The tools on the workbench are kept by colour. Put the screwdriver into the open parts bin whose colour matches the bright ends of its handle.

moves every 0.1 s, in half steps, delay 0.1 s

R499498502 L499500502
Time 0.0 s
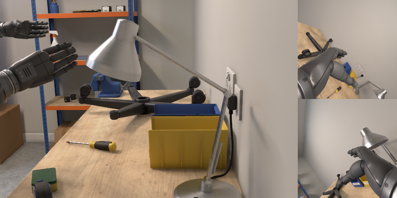C513 R435522485518497598589458482096t515488623i521606624m504606625r487607622l472604602e377604465 L382504623572498431431497428096t515512623i521394624m504394625r487393622l472396602e279563651

R501504510493500500500
R504512521482500499500
R505522534471500499500
R506530544462500498500 L502498501
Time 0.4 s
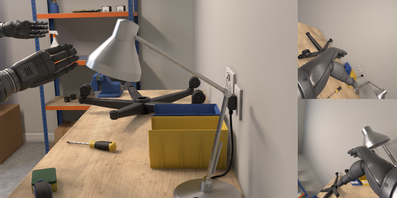C513 R436524487518504598589456486096t515488623i521606624m504606625r487607622l472604602e377604463 L382504623572498431431497428096t515512623i521394624m504394625r487393622l472396602e279563651

R509536555453502497500t500506501i500494501m500494500r500494500l500496502
R512540566445500498500t500511501i500489501m500488500r500488500l500491504
R512544573441498497500t500511501i500488501m500488500r500488500
R513544575440498494500t500512500i500488500m500488500r500488500
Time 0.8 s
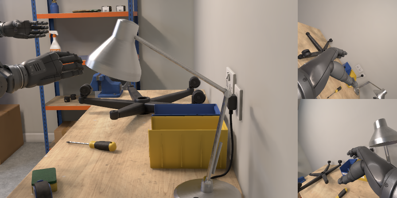C513 R438533499518537591588453502086t515496624i521597626m504598625r488598622l472598605e377601456 L382504623572498431431497428096t515512623i521394624m504394625r487393622l472396602e279563651

R515546577439496493500t500512500i500489500m500488500r500488500l501494503
R515544579439494493500t500505500i500501500m500497500r500495500l501493503
R516546582438492491500t500512500i500495500m500497500r500494500l501490502
R516546582441490490500t500502500i500497500m500497500r500498500l500494501
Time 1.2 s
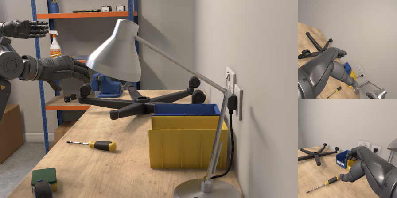C513 R441544513518571568586455525066t515507624i521589626m504587625r488586622l473590609e384590445 L382504623572498431431497428096t515512623i521394624m504394625r487393622l472396602e279563651

R514546581442488491500t500503500i500497500m500495500r500496500l500496500
R514546581445488490500t500501500i500500499m500499500
R514544574450486491500t501516498i500493499m500497499l500499500
R510538562459486491500t500501500i500498500m500498500
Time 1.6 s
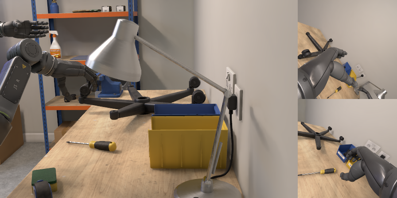C513 R444555528519591536580465549057t515512624i521584625m504584625r488583622l473584609e399570437 L382504623572498431431497428096t515512623i521394624m504394625r487393622l472396602e279563651

R507530546469488493500t500505500i500495501m500496500e549380499
R505524534478492494500t499492500i500501500m500500501e537434515
R506524532480492495500e537506543
R507534542474486493500t500494500m500501500e544560578
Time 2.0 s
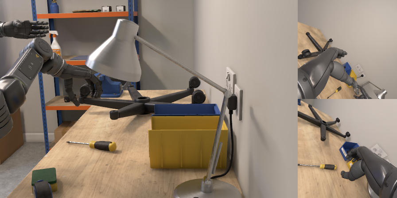C513 R446562536521596516574473562050t515516624i521580625m504581626r488582622l473584609e411546437 L382504623572498431431497428096t515512623i521394624m504394625r487393622l472396602e279563651

R504550559465478493500i500501500
R502572571455472489500
R497582571454468487500
R492590563460464485500
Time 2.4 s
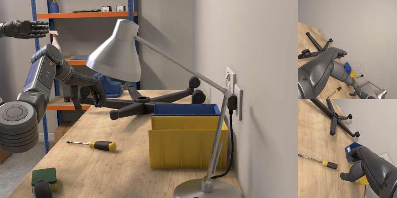C513 R448573546526596494562488578056t515511624i521582625m504582625r488582622l473584609e420559455 L382504623572498431431497428096t515512623i521394624m504394625r487393622l472396602e279563651

R488586547468466488500
R487578534477470488500 L497498498
R487562522485476491500
R487548513490482494500
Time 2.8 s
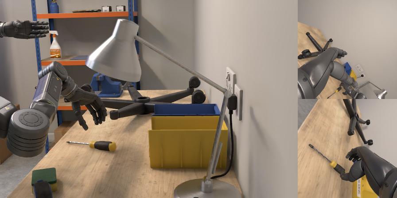C513 R446590555536591481542502591056t515511624i521582625m504582625r488582622l473584609e421567467 L382504624572498431431497428096t515512623i521394624m504394625r487393622l472396602e279563651

R491528507495490497500
R496514502
R499502502500498500500
R498498499
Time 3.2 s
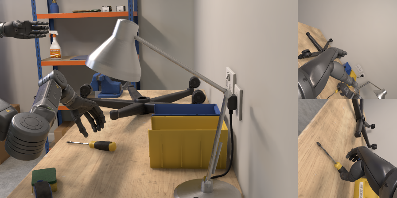C513 R445596557540590480536505593056t515511624i521582625m504582625r488582622l473584609e420569468 L382504624572498431431497428096t515512623i521394624m504394625r487393622l472396602e279563651

hold
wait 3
R498496499
hold
hold
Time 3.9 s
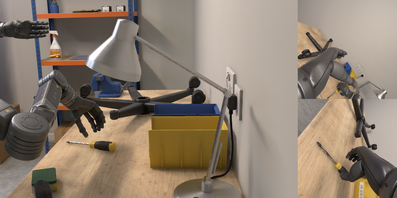C513 R445596557539590480536505593056t515511624i521582625m504582625r488582622l473584609e420569468 L382504624572498431431497428096t515512623i521394624m504394625r487393622l472396602e279563651

hold
R503514495
R507532492498502499500
R508544491
R507540492t500503500i500498500m500498500r500498500l500498500
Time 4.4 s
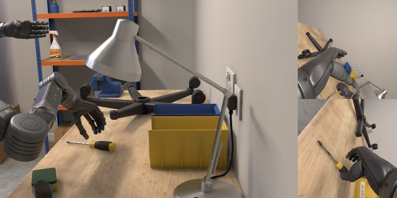C513 R446599556540590480536505593056t515511624i521582625m504582625r488582622l473584609e420570467 L382504624572498431431497428096t515512623i521394624m504394625r487393622l472396602e279563651

R506532494t500507500i500497500
R505522496t500502500i500498500m500498500r500498500
R501510498t500508500i500496500m500497500
Rt500499500i500500501m500499500
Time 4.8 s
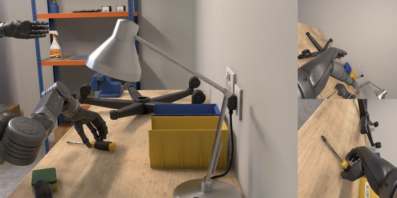C513 R447606555540589479537505593049t515516624i521579625m504580625r488581622l473582609e418572465 L382504624572498431431497428096t515512623i521394624m504394625r487393622l472396602e279563651

Rt500498500i500501500
Rt500501500i500497500m500497500r500497500l500497500
Rt500504500i500494500m500495500r500495500l500495500
Ri500495500m500495500r500495500l500495500
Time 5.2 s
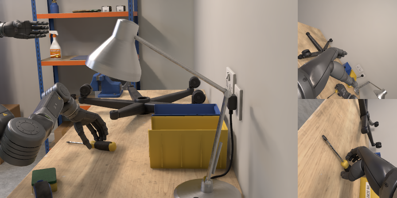C513 R447606555540589479537505593048t515516624i521578625m504578625r488580622l473581609e418572465 L382504624572498431431497428096t515512623i521394624m504394625r487393622l472396602e279563651

Rt500504500i500495500m500495500r500495500l500495500
Rt500504500i500494500m500495500r500495500l500495500
Rm500495500r500495500l500495500
Rt500504500i500494500m500495500r500495500l500495500
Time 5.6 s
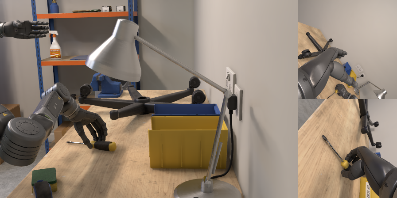C513 R447606555540589479537505593035t515521624i521571626m504571625r488573622l473575609e418572465 L382504624572498431431497428096t515512623i521394624m504394625r487393622l472396602e279563651

Rt500504500i500494500m500495500r500495500l500495500
Rt500504500i500494500m500495500r500495500l500495500
Rt500504500i500499500m500495500r500495500l500495500
Rt500499500m500495500r500495500l500495500
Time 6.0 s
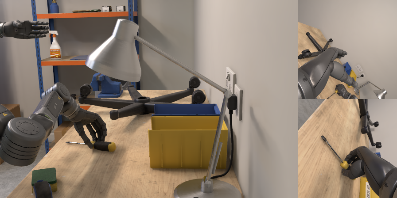C513 R447606555540589479537505593025t515525625i521565626m504565625r488567622l472568609e418572465 L382504624572498431431497428096t515512623i521394624m504394625r487393622l472396602e279563651

Rt500499500m500495500r500494500l500495500
Rt500502499i500497499m500500499r500494500l500494500
Rt501514497i500492498m500499499
Rt502524493i500488496m500497498
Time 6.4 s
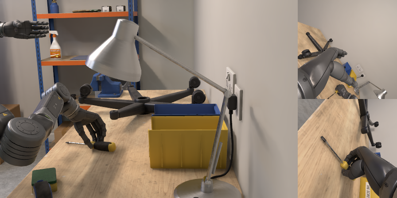C513 R447606555540589479537505593024t515524625i521565626m504561626r488560622l472562609e418572465 L382504624572498431431497428096t515512623i521394624m504394625r487393622l472396602e279563651

Rt503528491i499485495m500493497
Rt503526491r500496498
Rr500495498
Ri500484495
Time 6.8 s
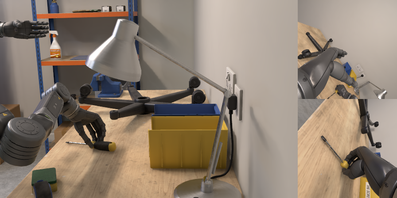C513 R447606555540589479537505593020t515528624i521564625m504562625r487558622l472559609e418572465 L382504624572498431431497428096t515512623i521394624m504394625r487393622l472396602e279563651

Rt502525492
hold
hold
R501480498502500501500
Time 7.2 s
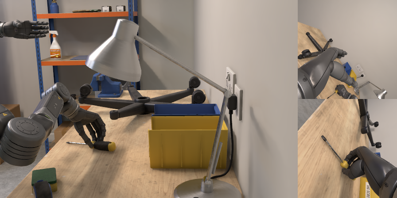C513 R447606555540589479537505593020t516528624i521564626m504561625r487557622l472559609e418572465 L382504624572498431431497428096t515512623i521394624m504394625r487393622l472396602e279563651

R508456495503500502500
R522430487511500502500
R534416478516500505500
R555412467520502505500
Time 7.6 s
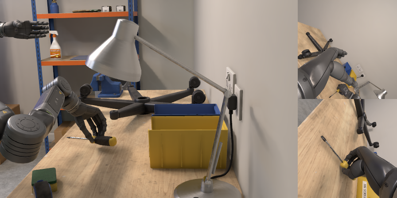C513 R449599554539590482536503593020t516528624i522564626m504561625r487557622l472559609e419568463 L382504624572498431431497428096t515512623i521394624m504394625r487393622l472396602e279563651

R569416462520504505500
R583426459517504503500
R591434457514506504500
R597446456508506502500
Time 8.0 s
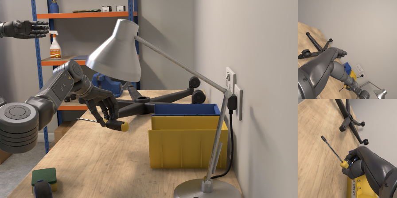C513 R462583547535593493538492592020t516528624i522564626m504561625r487557622l472559609e420558455 L382504624572498431431497428096t515512623i521394624m504394625r487393622l472396602e279563651

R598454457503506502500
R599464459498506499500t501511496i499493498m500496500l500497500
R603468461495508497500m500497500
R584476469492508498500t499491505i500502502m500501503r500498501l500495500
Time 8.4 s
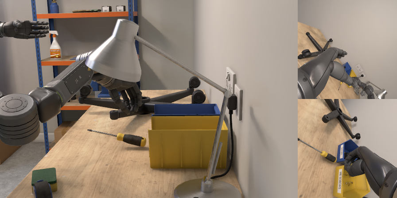C513 R483573538533594495542490590000t516546619i521554623m504555622r488554620l472559609e421554455 L382504624572498431431497428096t515512623i521394624m504394625r487393622l472396602e279563651

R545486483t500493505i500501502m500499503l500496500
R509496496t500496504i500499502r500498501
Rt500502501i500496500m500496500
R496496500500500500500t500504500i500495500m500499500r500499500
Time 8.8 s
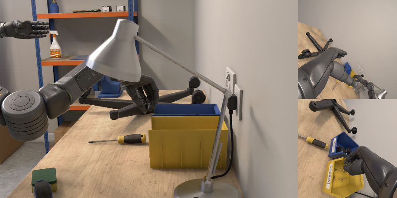C513 R494571534534594491545492589000t515539624i521556626m504554626r488552621l472553609e424553459 L382504624572498431431497428096t515512623i521394624m504394625r487393622l472396602e279563651

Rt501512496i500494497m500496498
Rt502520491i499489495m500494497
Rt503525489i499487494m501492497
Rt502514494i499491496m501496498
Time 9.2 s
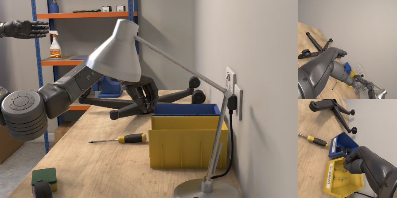C513 R494570534533594491545492589000t515544624i521553625m504550625r488551621l472553609e424553459 L382504624572498431431497428096t515512623i521394624m504394625r487393622l472396602e279563651

Rt501504499i500496499m500498500
Rt500499500i500498500m499499500
Rt500500499
R496498502500498500500t500500499i500498499m500500499r500501500
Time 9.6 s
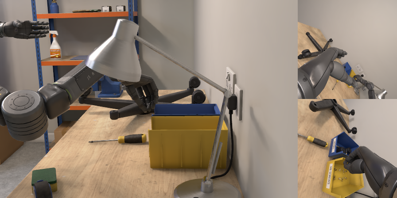C513 R494570534533594491545492589000t515544624i521554626m504550625r488551621l472553609e424553459 L382504624572498431431497428096t515512623i521394624m504394625r487393622l472396602e279563651

R488498512503494499500t500492501i500507501m500509501r499509502l499508502
R478498524504486500500t500478501i501517501m499526503r499521502l499521502
R466500538508480502500t500470501i500525501m500526501r500524500l500526500
R460506546509474501500t500476500i499518499m501517499r501522498l501518499
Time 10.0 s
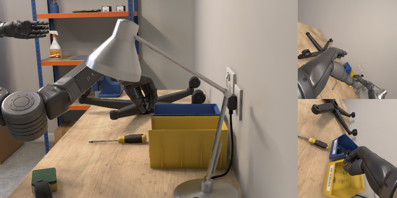C513 R492571536534594494541491591010t515535624i522560627m503560627r487560623l471562611e424554459 L382504624572498431431497428096t515512623i521394624m504394625r487393622l472396602e279563651

R455516552510470499500i499514499m501511498l502510499
R451526554511468497500i500506499l501506499
R450540556509466496500r500502500
R451554554505466496500t501500500
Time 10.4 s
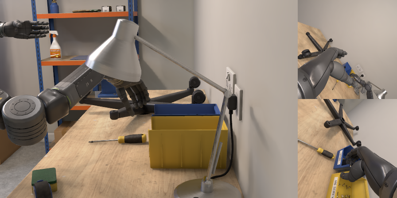C513 R484574547534594507522485596054t514512624i521581626m504581626r488582621l472582610e423557460 L382504624572498431431497428096t515512623i521394624m504394625r487393622l472396602e279563651

R454564554499470495500
R458570554492474493500
R467564548488480493500
R473554542486486496500
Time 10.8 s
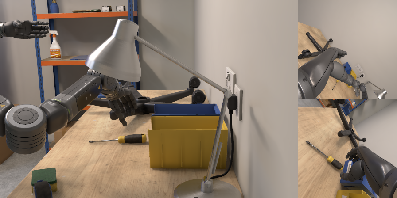C513 R475587559535593514501485599055t515512624i521581626m504582626r488583621l472584609e422564464 L382504624572498431431497428096t515512623i521394624m504394625r487393622l472396602e279563651

R479538532486490496500
R484524523490494497500
R491510511495498497500
hold
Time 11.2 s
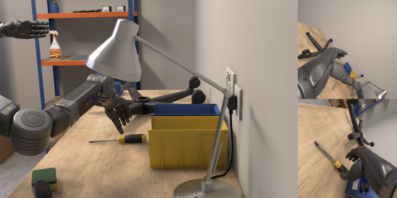C513 R471596566537593509492494600055t515512624i521581626m504582626r488583621l472584609e422567471 L382504624572498431431497428096t515512623i521394624m504394625r487393622l472396602e279563651

hold
R498498499
R501512498502500501500
R505528499
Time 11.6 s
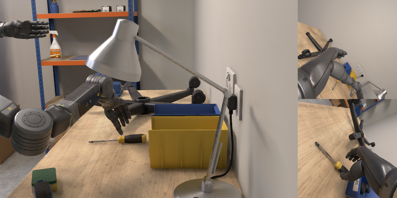C513 R470597566537593508492495600055t515512624i521581626m504582626r488583621l472584609e422567471 L382504624572498431431497428096t515512623i521394624m504394625r487393622l472396602e279563651

R505538499
R506536501t500503500i500498500m500497500r500497500l500498500
R504532500t500507500i500497500m500498500
R503520499t500502500i500498500m500498500r500498500l500499500
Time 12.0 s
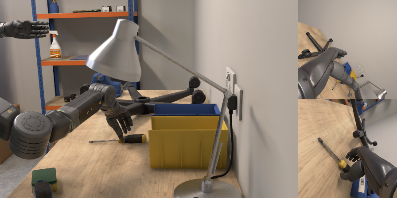C513 R472604566536593508492494600053t515513624i521581626m504581626r488581621l472583610e421570472 L382504624572498431431497428096t515512623i521394624m504394625r487393622l472396602e279563651

R500510500
hold
hold
Rt500502500i500497500m500497500r500497500l500499500
Rt500504500i500494500m500495500r500495500l500496500
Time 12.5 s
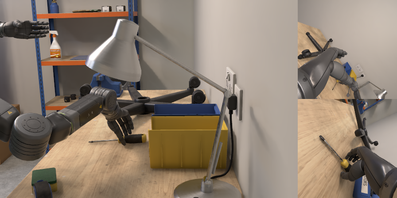C513 R472607566536593508492494600050t515515624i521579626m504580626r488580621l472582610e421571472 L382504624572498431431497428096t515512623i521394624m504394625r487393622l472396602e279563651

Rt500504500m500495500r500495500
Rt500504500i500494500m500495500r500495500l500496500
Rt500504500i500493500m500495500r500495500l500496500
Rt500504500i500493500m500494500r500495500l500496500
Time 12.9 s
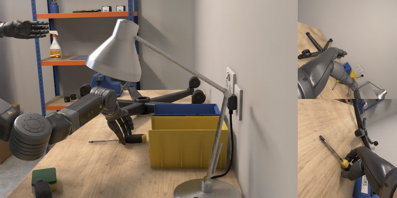C513 R472607566537593508492494600039t515519624i521572626m504573626r488574621l472578610e421571472 L382504624572498431431497428096t515512623i521394624m504394625r487393622l472396602e279563651

Rt500504500i500493500m500494500r500495500l500496500
Rt500504500i500498500m500494500r500495500l500496500
Rt500505500m500494500r500495500l500496500
Rt500505500i500500499m500494500r500495500l500495500
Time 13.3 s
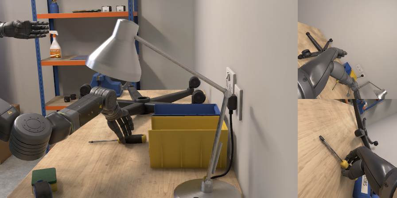C513 R472607566537593508492494600027t515524625i521566626m504566626r488567621l472572610e421571472 L382504624572498431431497428096t515512623i521394624m504394625r487393622l472396602e279563651

Rt499505500m500494500r500495500l500495500
Rt500501500i500498500m500499500r500494500l500494500
Rt500510497i499493499m500497498r500495500l500491500
Rt502520494i499489497m500495497
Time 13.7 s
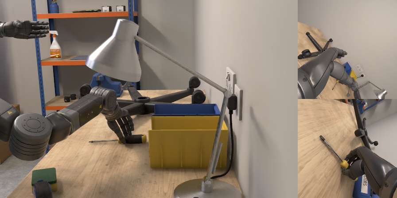C513 R472607566537593508492494600023t515526625i521565626m504562626r488561622l472566610e421571472 L382504624572498431431497428096t515512623i521394624m504394625r487393622l472396602e279563651

Rt502526491i499486496m500493497
Rr500496499
Rt502525492i500485496m501492497l501499500
Ri500485495
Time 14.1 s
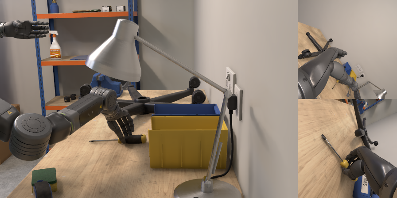C513 R472607566537593508492494600020t516529624i521565626m504562626r487559622l472560610e421571472 L382504624572498431431497428096t515512623i521394624m504394625r487393622l472396602e279563651

Rr501496498
hold
R497488498
R497470498502500501500
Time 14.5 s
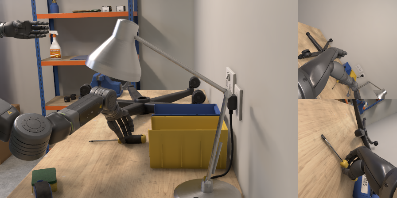C513 R472607566537593508492494600020t516528624i521564626m505562626r488559621l473559610e421571472 L382504624572498431431497428096t515512623i521394624m504394625r487393622l472396602e279563651

R497446493503502499500t500525491r500498499
R493426489504506500500
R491410480506510501500
R491400472505514503500
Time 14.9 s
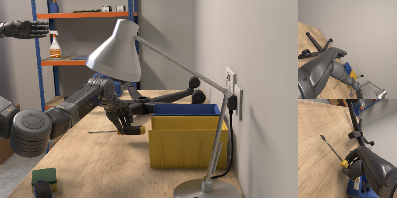C513 R472596565537593510495492600020t516528624i521564626m505562626r488559621l473559610e422568470 L382504624572498431431497428096t515512623i521394624m504394625r487393622l472396602e279563651

R499398462505518503500
R512404453503520502500
R530416446501522503500
R548430443497524501500
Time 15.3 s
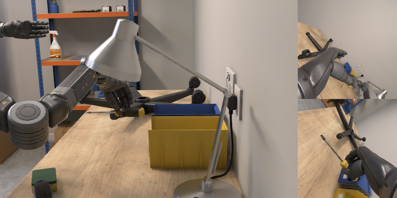C513 R473576557536593508508489599020t516528624i521564626m505562626r488559621l473559610e423561465 L382504624572498431431497428096t515512623i521394624m504394625r487393622l472396602e279563651

R566444441495524501500
R578460444492522502500
R586474447490520501500
R591486450488520497500
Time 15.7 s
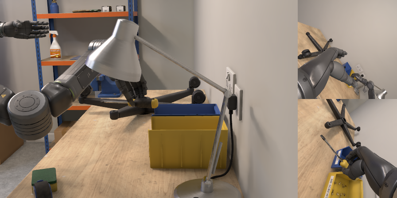C513 R487566544535594498524493597020t516528624i521564626m505562626r488559621l473559610e425554464 L382504624572498431431497428096t515512623i521394624m504394625r487393622l472396602e279563651

R593492451486518496500
R593498451486518496500
R591502454486516496500
R591504454484516495500
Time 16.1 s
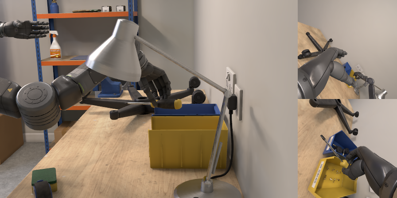C513 R506566534535592485536501593020t516528624i521564626m505562626r488559621l473559610e429550471 L382504624572498431431497428096t515512623i521394624m504394625r487393622l472396602e279563651

R585502456484516495500
R574504458486514496500
R560502466488510497500
R542502476489508496500
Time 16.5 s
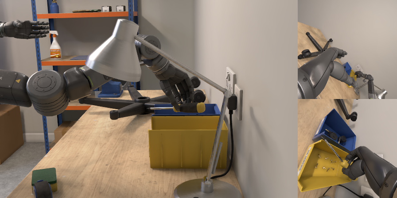C513 R523567524534590472546510588020t516528624i521564626m505562626r488559621l473559610e432544481 L382504624572498431431497428096t515512623i521394624m504394625r487393622l472396602e279563651

R524498487
R509498493
hold
hold
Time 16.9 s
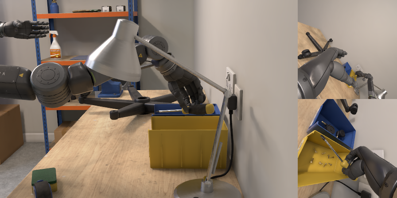C513 R528568521534588468548513587020t516528624i521564626m505562626r488559621l473559610e433540487 L382504624572498431431497428096t515512623i521394624m504394625r487393622l472396602e279563651

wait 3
R495496501
hold
hold
R497496501
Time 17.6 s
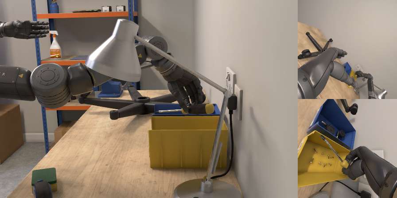C513 R528568521535588468548513587020t516528624i521564626m505562626r488559621l473559610e433541487 L382504624572498431431497428096t515512623i521394624m504394625r487393622l472396602e279563651

hold
R497498501
R498514499502500501500
R501534498506500501500
R499556497512500503500
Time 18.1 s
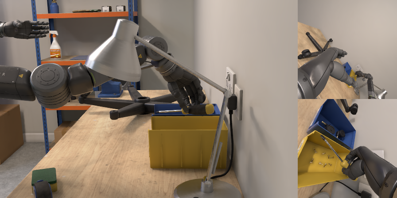C513 R528569522534588469548512587020t516528624i521564626m505562626r488559621l473559610e433541487 L382504624572498431431497428096t515512623i521394624m504394625r487393622l472396602e279563651

R497570498514500504500
R495576497514500504500
R494572499512500503500
R492566498511502502500
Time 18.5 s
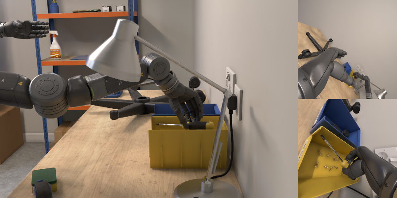C513 R528583521532592476548506588020t516528624i521564626m505562626r488559621l473559610e432548485 L382504624572498431431497428096t515512623i521394624m504394625r487393622l472396602e279563651

R492558498509502501500
R494550499506500501500
R496544500504500500500
R496536502
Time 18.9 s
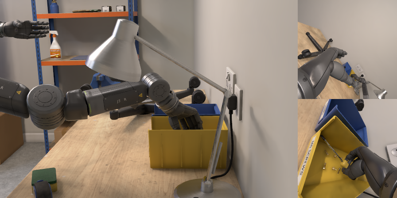C513 R527596521531593482548501588020t516528624i521564626m505562626r488559621l473559610e430554483 L382504624572498431431497428096t515512623i521394624m504394625r487393622l472396602e279563651

R497528501t500524492i499485495
R497518501
R496512500
R496506500
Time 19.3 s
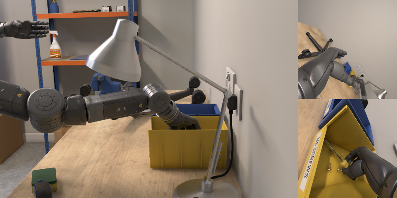C513 R527603521531594483548500587020t516528624i521564626m505562626r488559621l473559610e429557484 L382504624572498431431497428096t515512623i521394624m504394625r487393622l472396602e279563651

Rr500499500
hold
hold
hold
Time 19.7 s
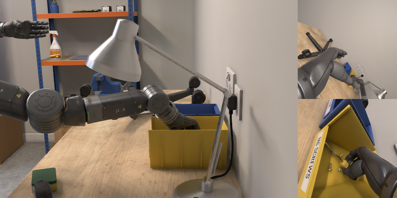C513 R527603521531593483548500587020t515528624i521564626m505562626r487560621l473559610e429557484 L382504624572498431431497428096t515512623i521394624m504394625r487393622l472396602e279563651

R498498499500500500500
hold
hold
hold
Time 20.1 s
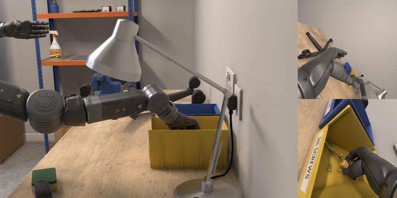C513 R527603522532593483548500587020t515528624i521564626m505562626r487560621l473559610e429557484 L382504624572498431431497428096t515512623i521394624m504394625r487393622l472396602e279563651

R498496499500500500500
hold
hold
hold
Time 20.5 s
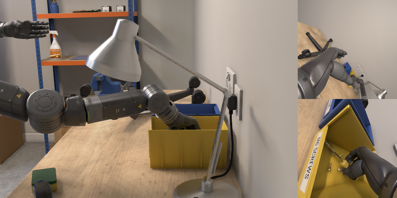C513 R527603522532593483548500587020t515528624i521564626m505562626r487560621l473559610e429557484 L382504624572498431431497428096t515512623i521394624m504394625r487393622l472396602e279563651

hold
hold
hold
hold
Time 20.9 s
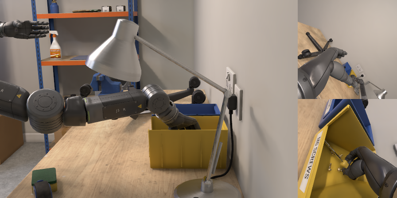C513 R527603521532593483548500587020t515528624i521564626m505562626r487560621l473559610e429557484 L382504624572498431431497428096t515512623i521394624m504394625r487393622l472396602e279563651

hold
Rt500515496i500490497m500495498
Rt500503500i500498500m500499500r500499500
Rt500499500i500501500m500501500r500501500l500501500
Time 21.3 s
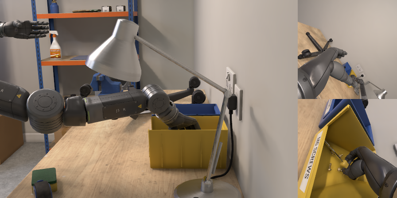C513 R527603521532593483548500587020t515528624i521564626m505562626r487560621l473559610e429557484 L382504624572498431431497428096t515512623i521394624m504394625r487393622l472396602e279563651

Rt500499500i500502500m500502500r500502500l500502500
Rt500499500i500502500m500502500r500503500l500503500
Rt500498500i500503500m500503500r500503500l500503500
Rt500494500i500506500m500508500r500511500l500510500
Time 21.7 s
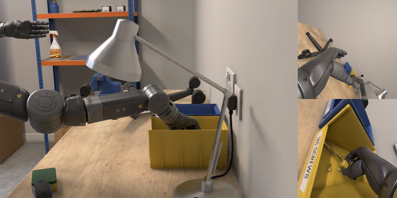C513 R527603521532593483548500587025t515526625i521566626m504564626r487561621l473561610e429557484 L382504624572498431431497428096t515512623i521394624m504394625r487393622l472396602e279563651

R497496501i500507499m500509499r500511500l500511500
Rr500509500l501510500
Ri500502500l500507500
hold
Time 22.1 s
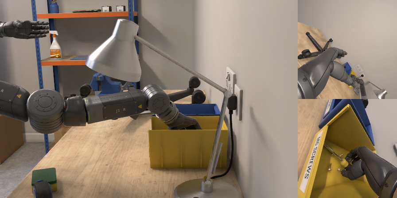C513 R527603521532593483548500587038t515520625i521573625m504573625r487573621l473572610e429557484 L382504624572498431431497428096t515512623i521394624m504394625r487393622l472396602e279563651

hold
R498494499t500497500i500503500m500503500r500503500l500504500
R497488498501500503500
R495474497500500504500r500503500
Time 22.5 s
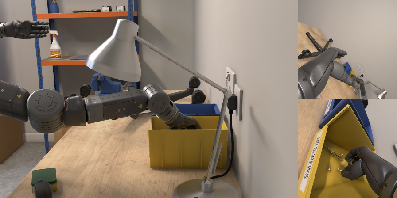C513 R527602521532593483548500587042t515519625i521575626m504575625r487575621l473578610e429557484 L382504624572498431431497428096t515512623i521394624m504394625r487393622l472396602e279563651

R496450500498500503500
R499426502493500500500
R502408501489498498500
R503398502486498496500
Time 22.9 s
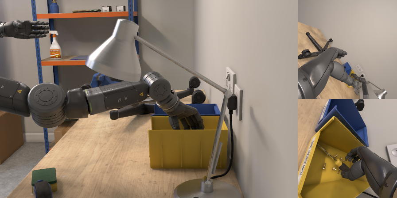C513 R527592521530593480548503587044t515517625i521577626m504577625r487577621l473579610e430553484 L382504624572498431431497428096t515512623i521394624m504394625r487393622l472396602e279563651

R505390503483498494500
R503388507484498495500
R494394510491498499500
R478412517499498502500t500496500i500504500m500504500r500503500l500504499
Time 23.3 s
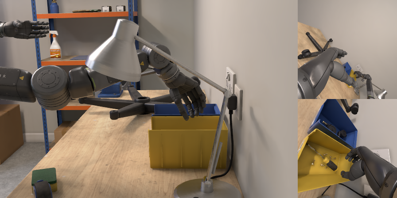C513 R529571522533590471547511588045t515517625i521577626m504577625r487577621l473579610e433542488 L382504624572498431431497428096t515512623i521394624m504394625r487393622l472396602e279563651

R462436524506498506500t500491500i500509500m500509500r500509500l500509500
R457462525509500505500t500487500i500512500m500512500r500512500l500511499
R461478523509500505500
R471488517507500504500r500505500l500503499
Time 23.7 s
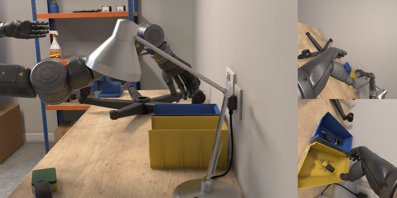C513 R522559527530592475546509588065t515507625i521587626m504587625r487587621l473590609e433539488 L382504624572498431431497428096t515512623i521394624m504394625r487393622l472396602e279563651

hold
R493496503
hold
hold
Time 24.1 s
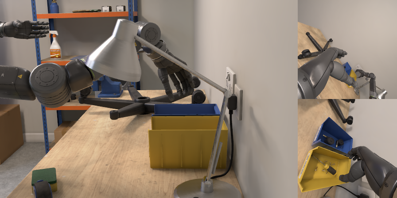C513 R519559528529593477546508588071t515504625i521589626m504589625r487590621l473591609e433540486 L382504624572498431431497428096t515512623i521394624m504394625r487393622l472396602e279563651

hold
hold
hold
hold
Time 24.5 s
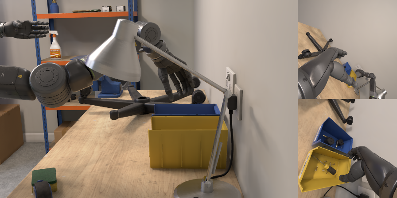C513 R519559528529593477546508588071t515504625i521589626m504589625r487590621l473591609e433540486 L382504624572498431431497428096t515512623i521394624m504394625r487393622l472396602e279563651

hold
hold
hold
hold
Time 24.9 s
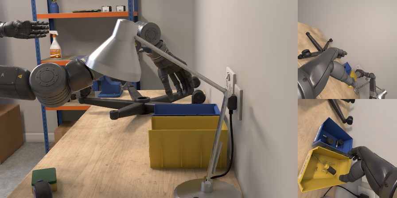C513 R519559528529593477546508588071t515504625i521589626m504589625r487590621l473591609e433540486 L382504624572498431431497428096t515512623i521394624m504394625r487393622l472396602e279563651

done
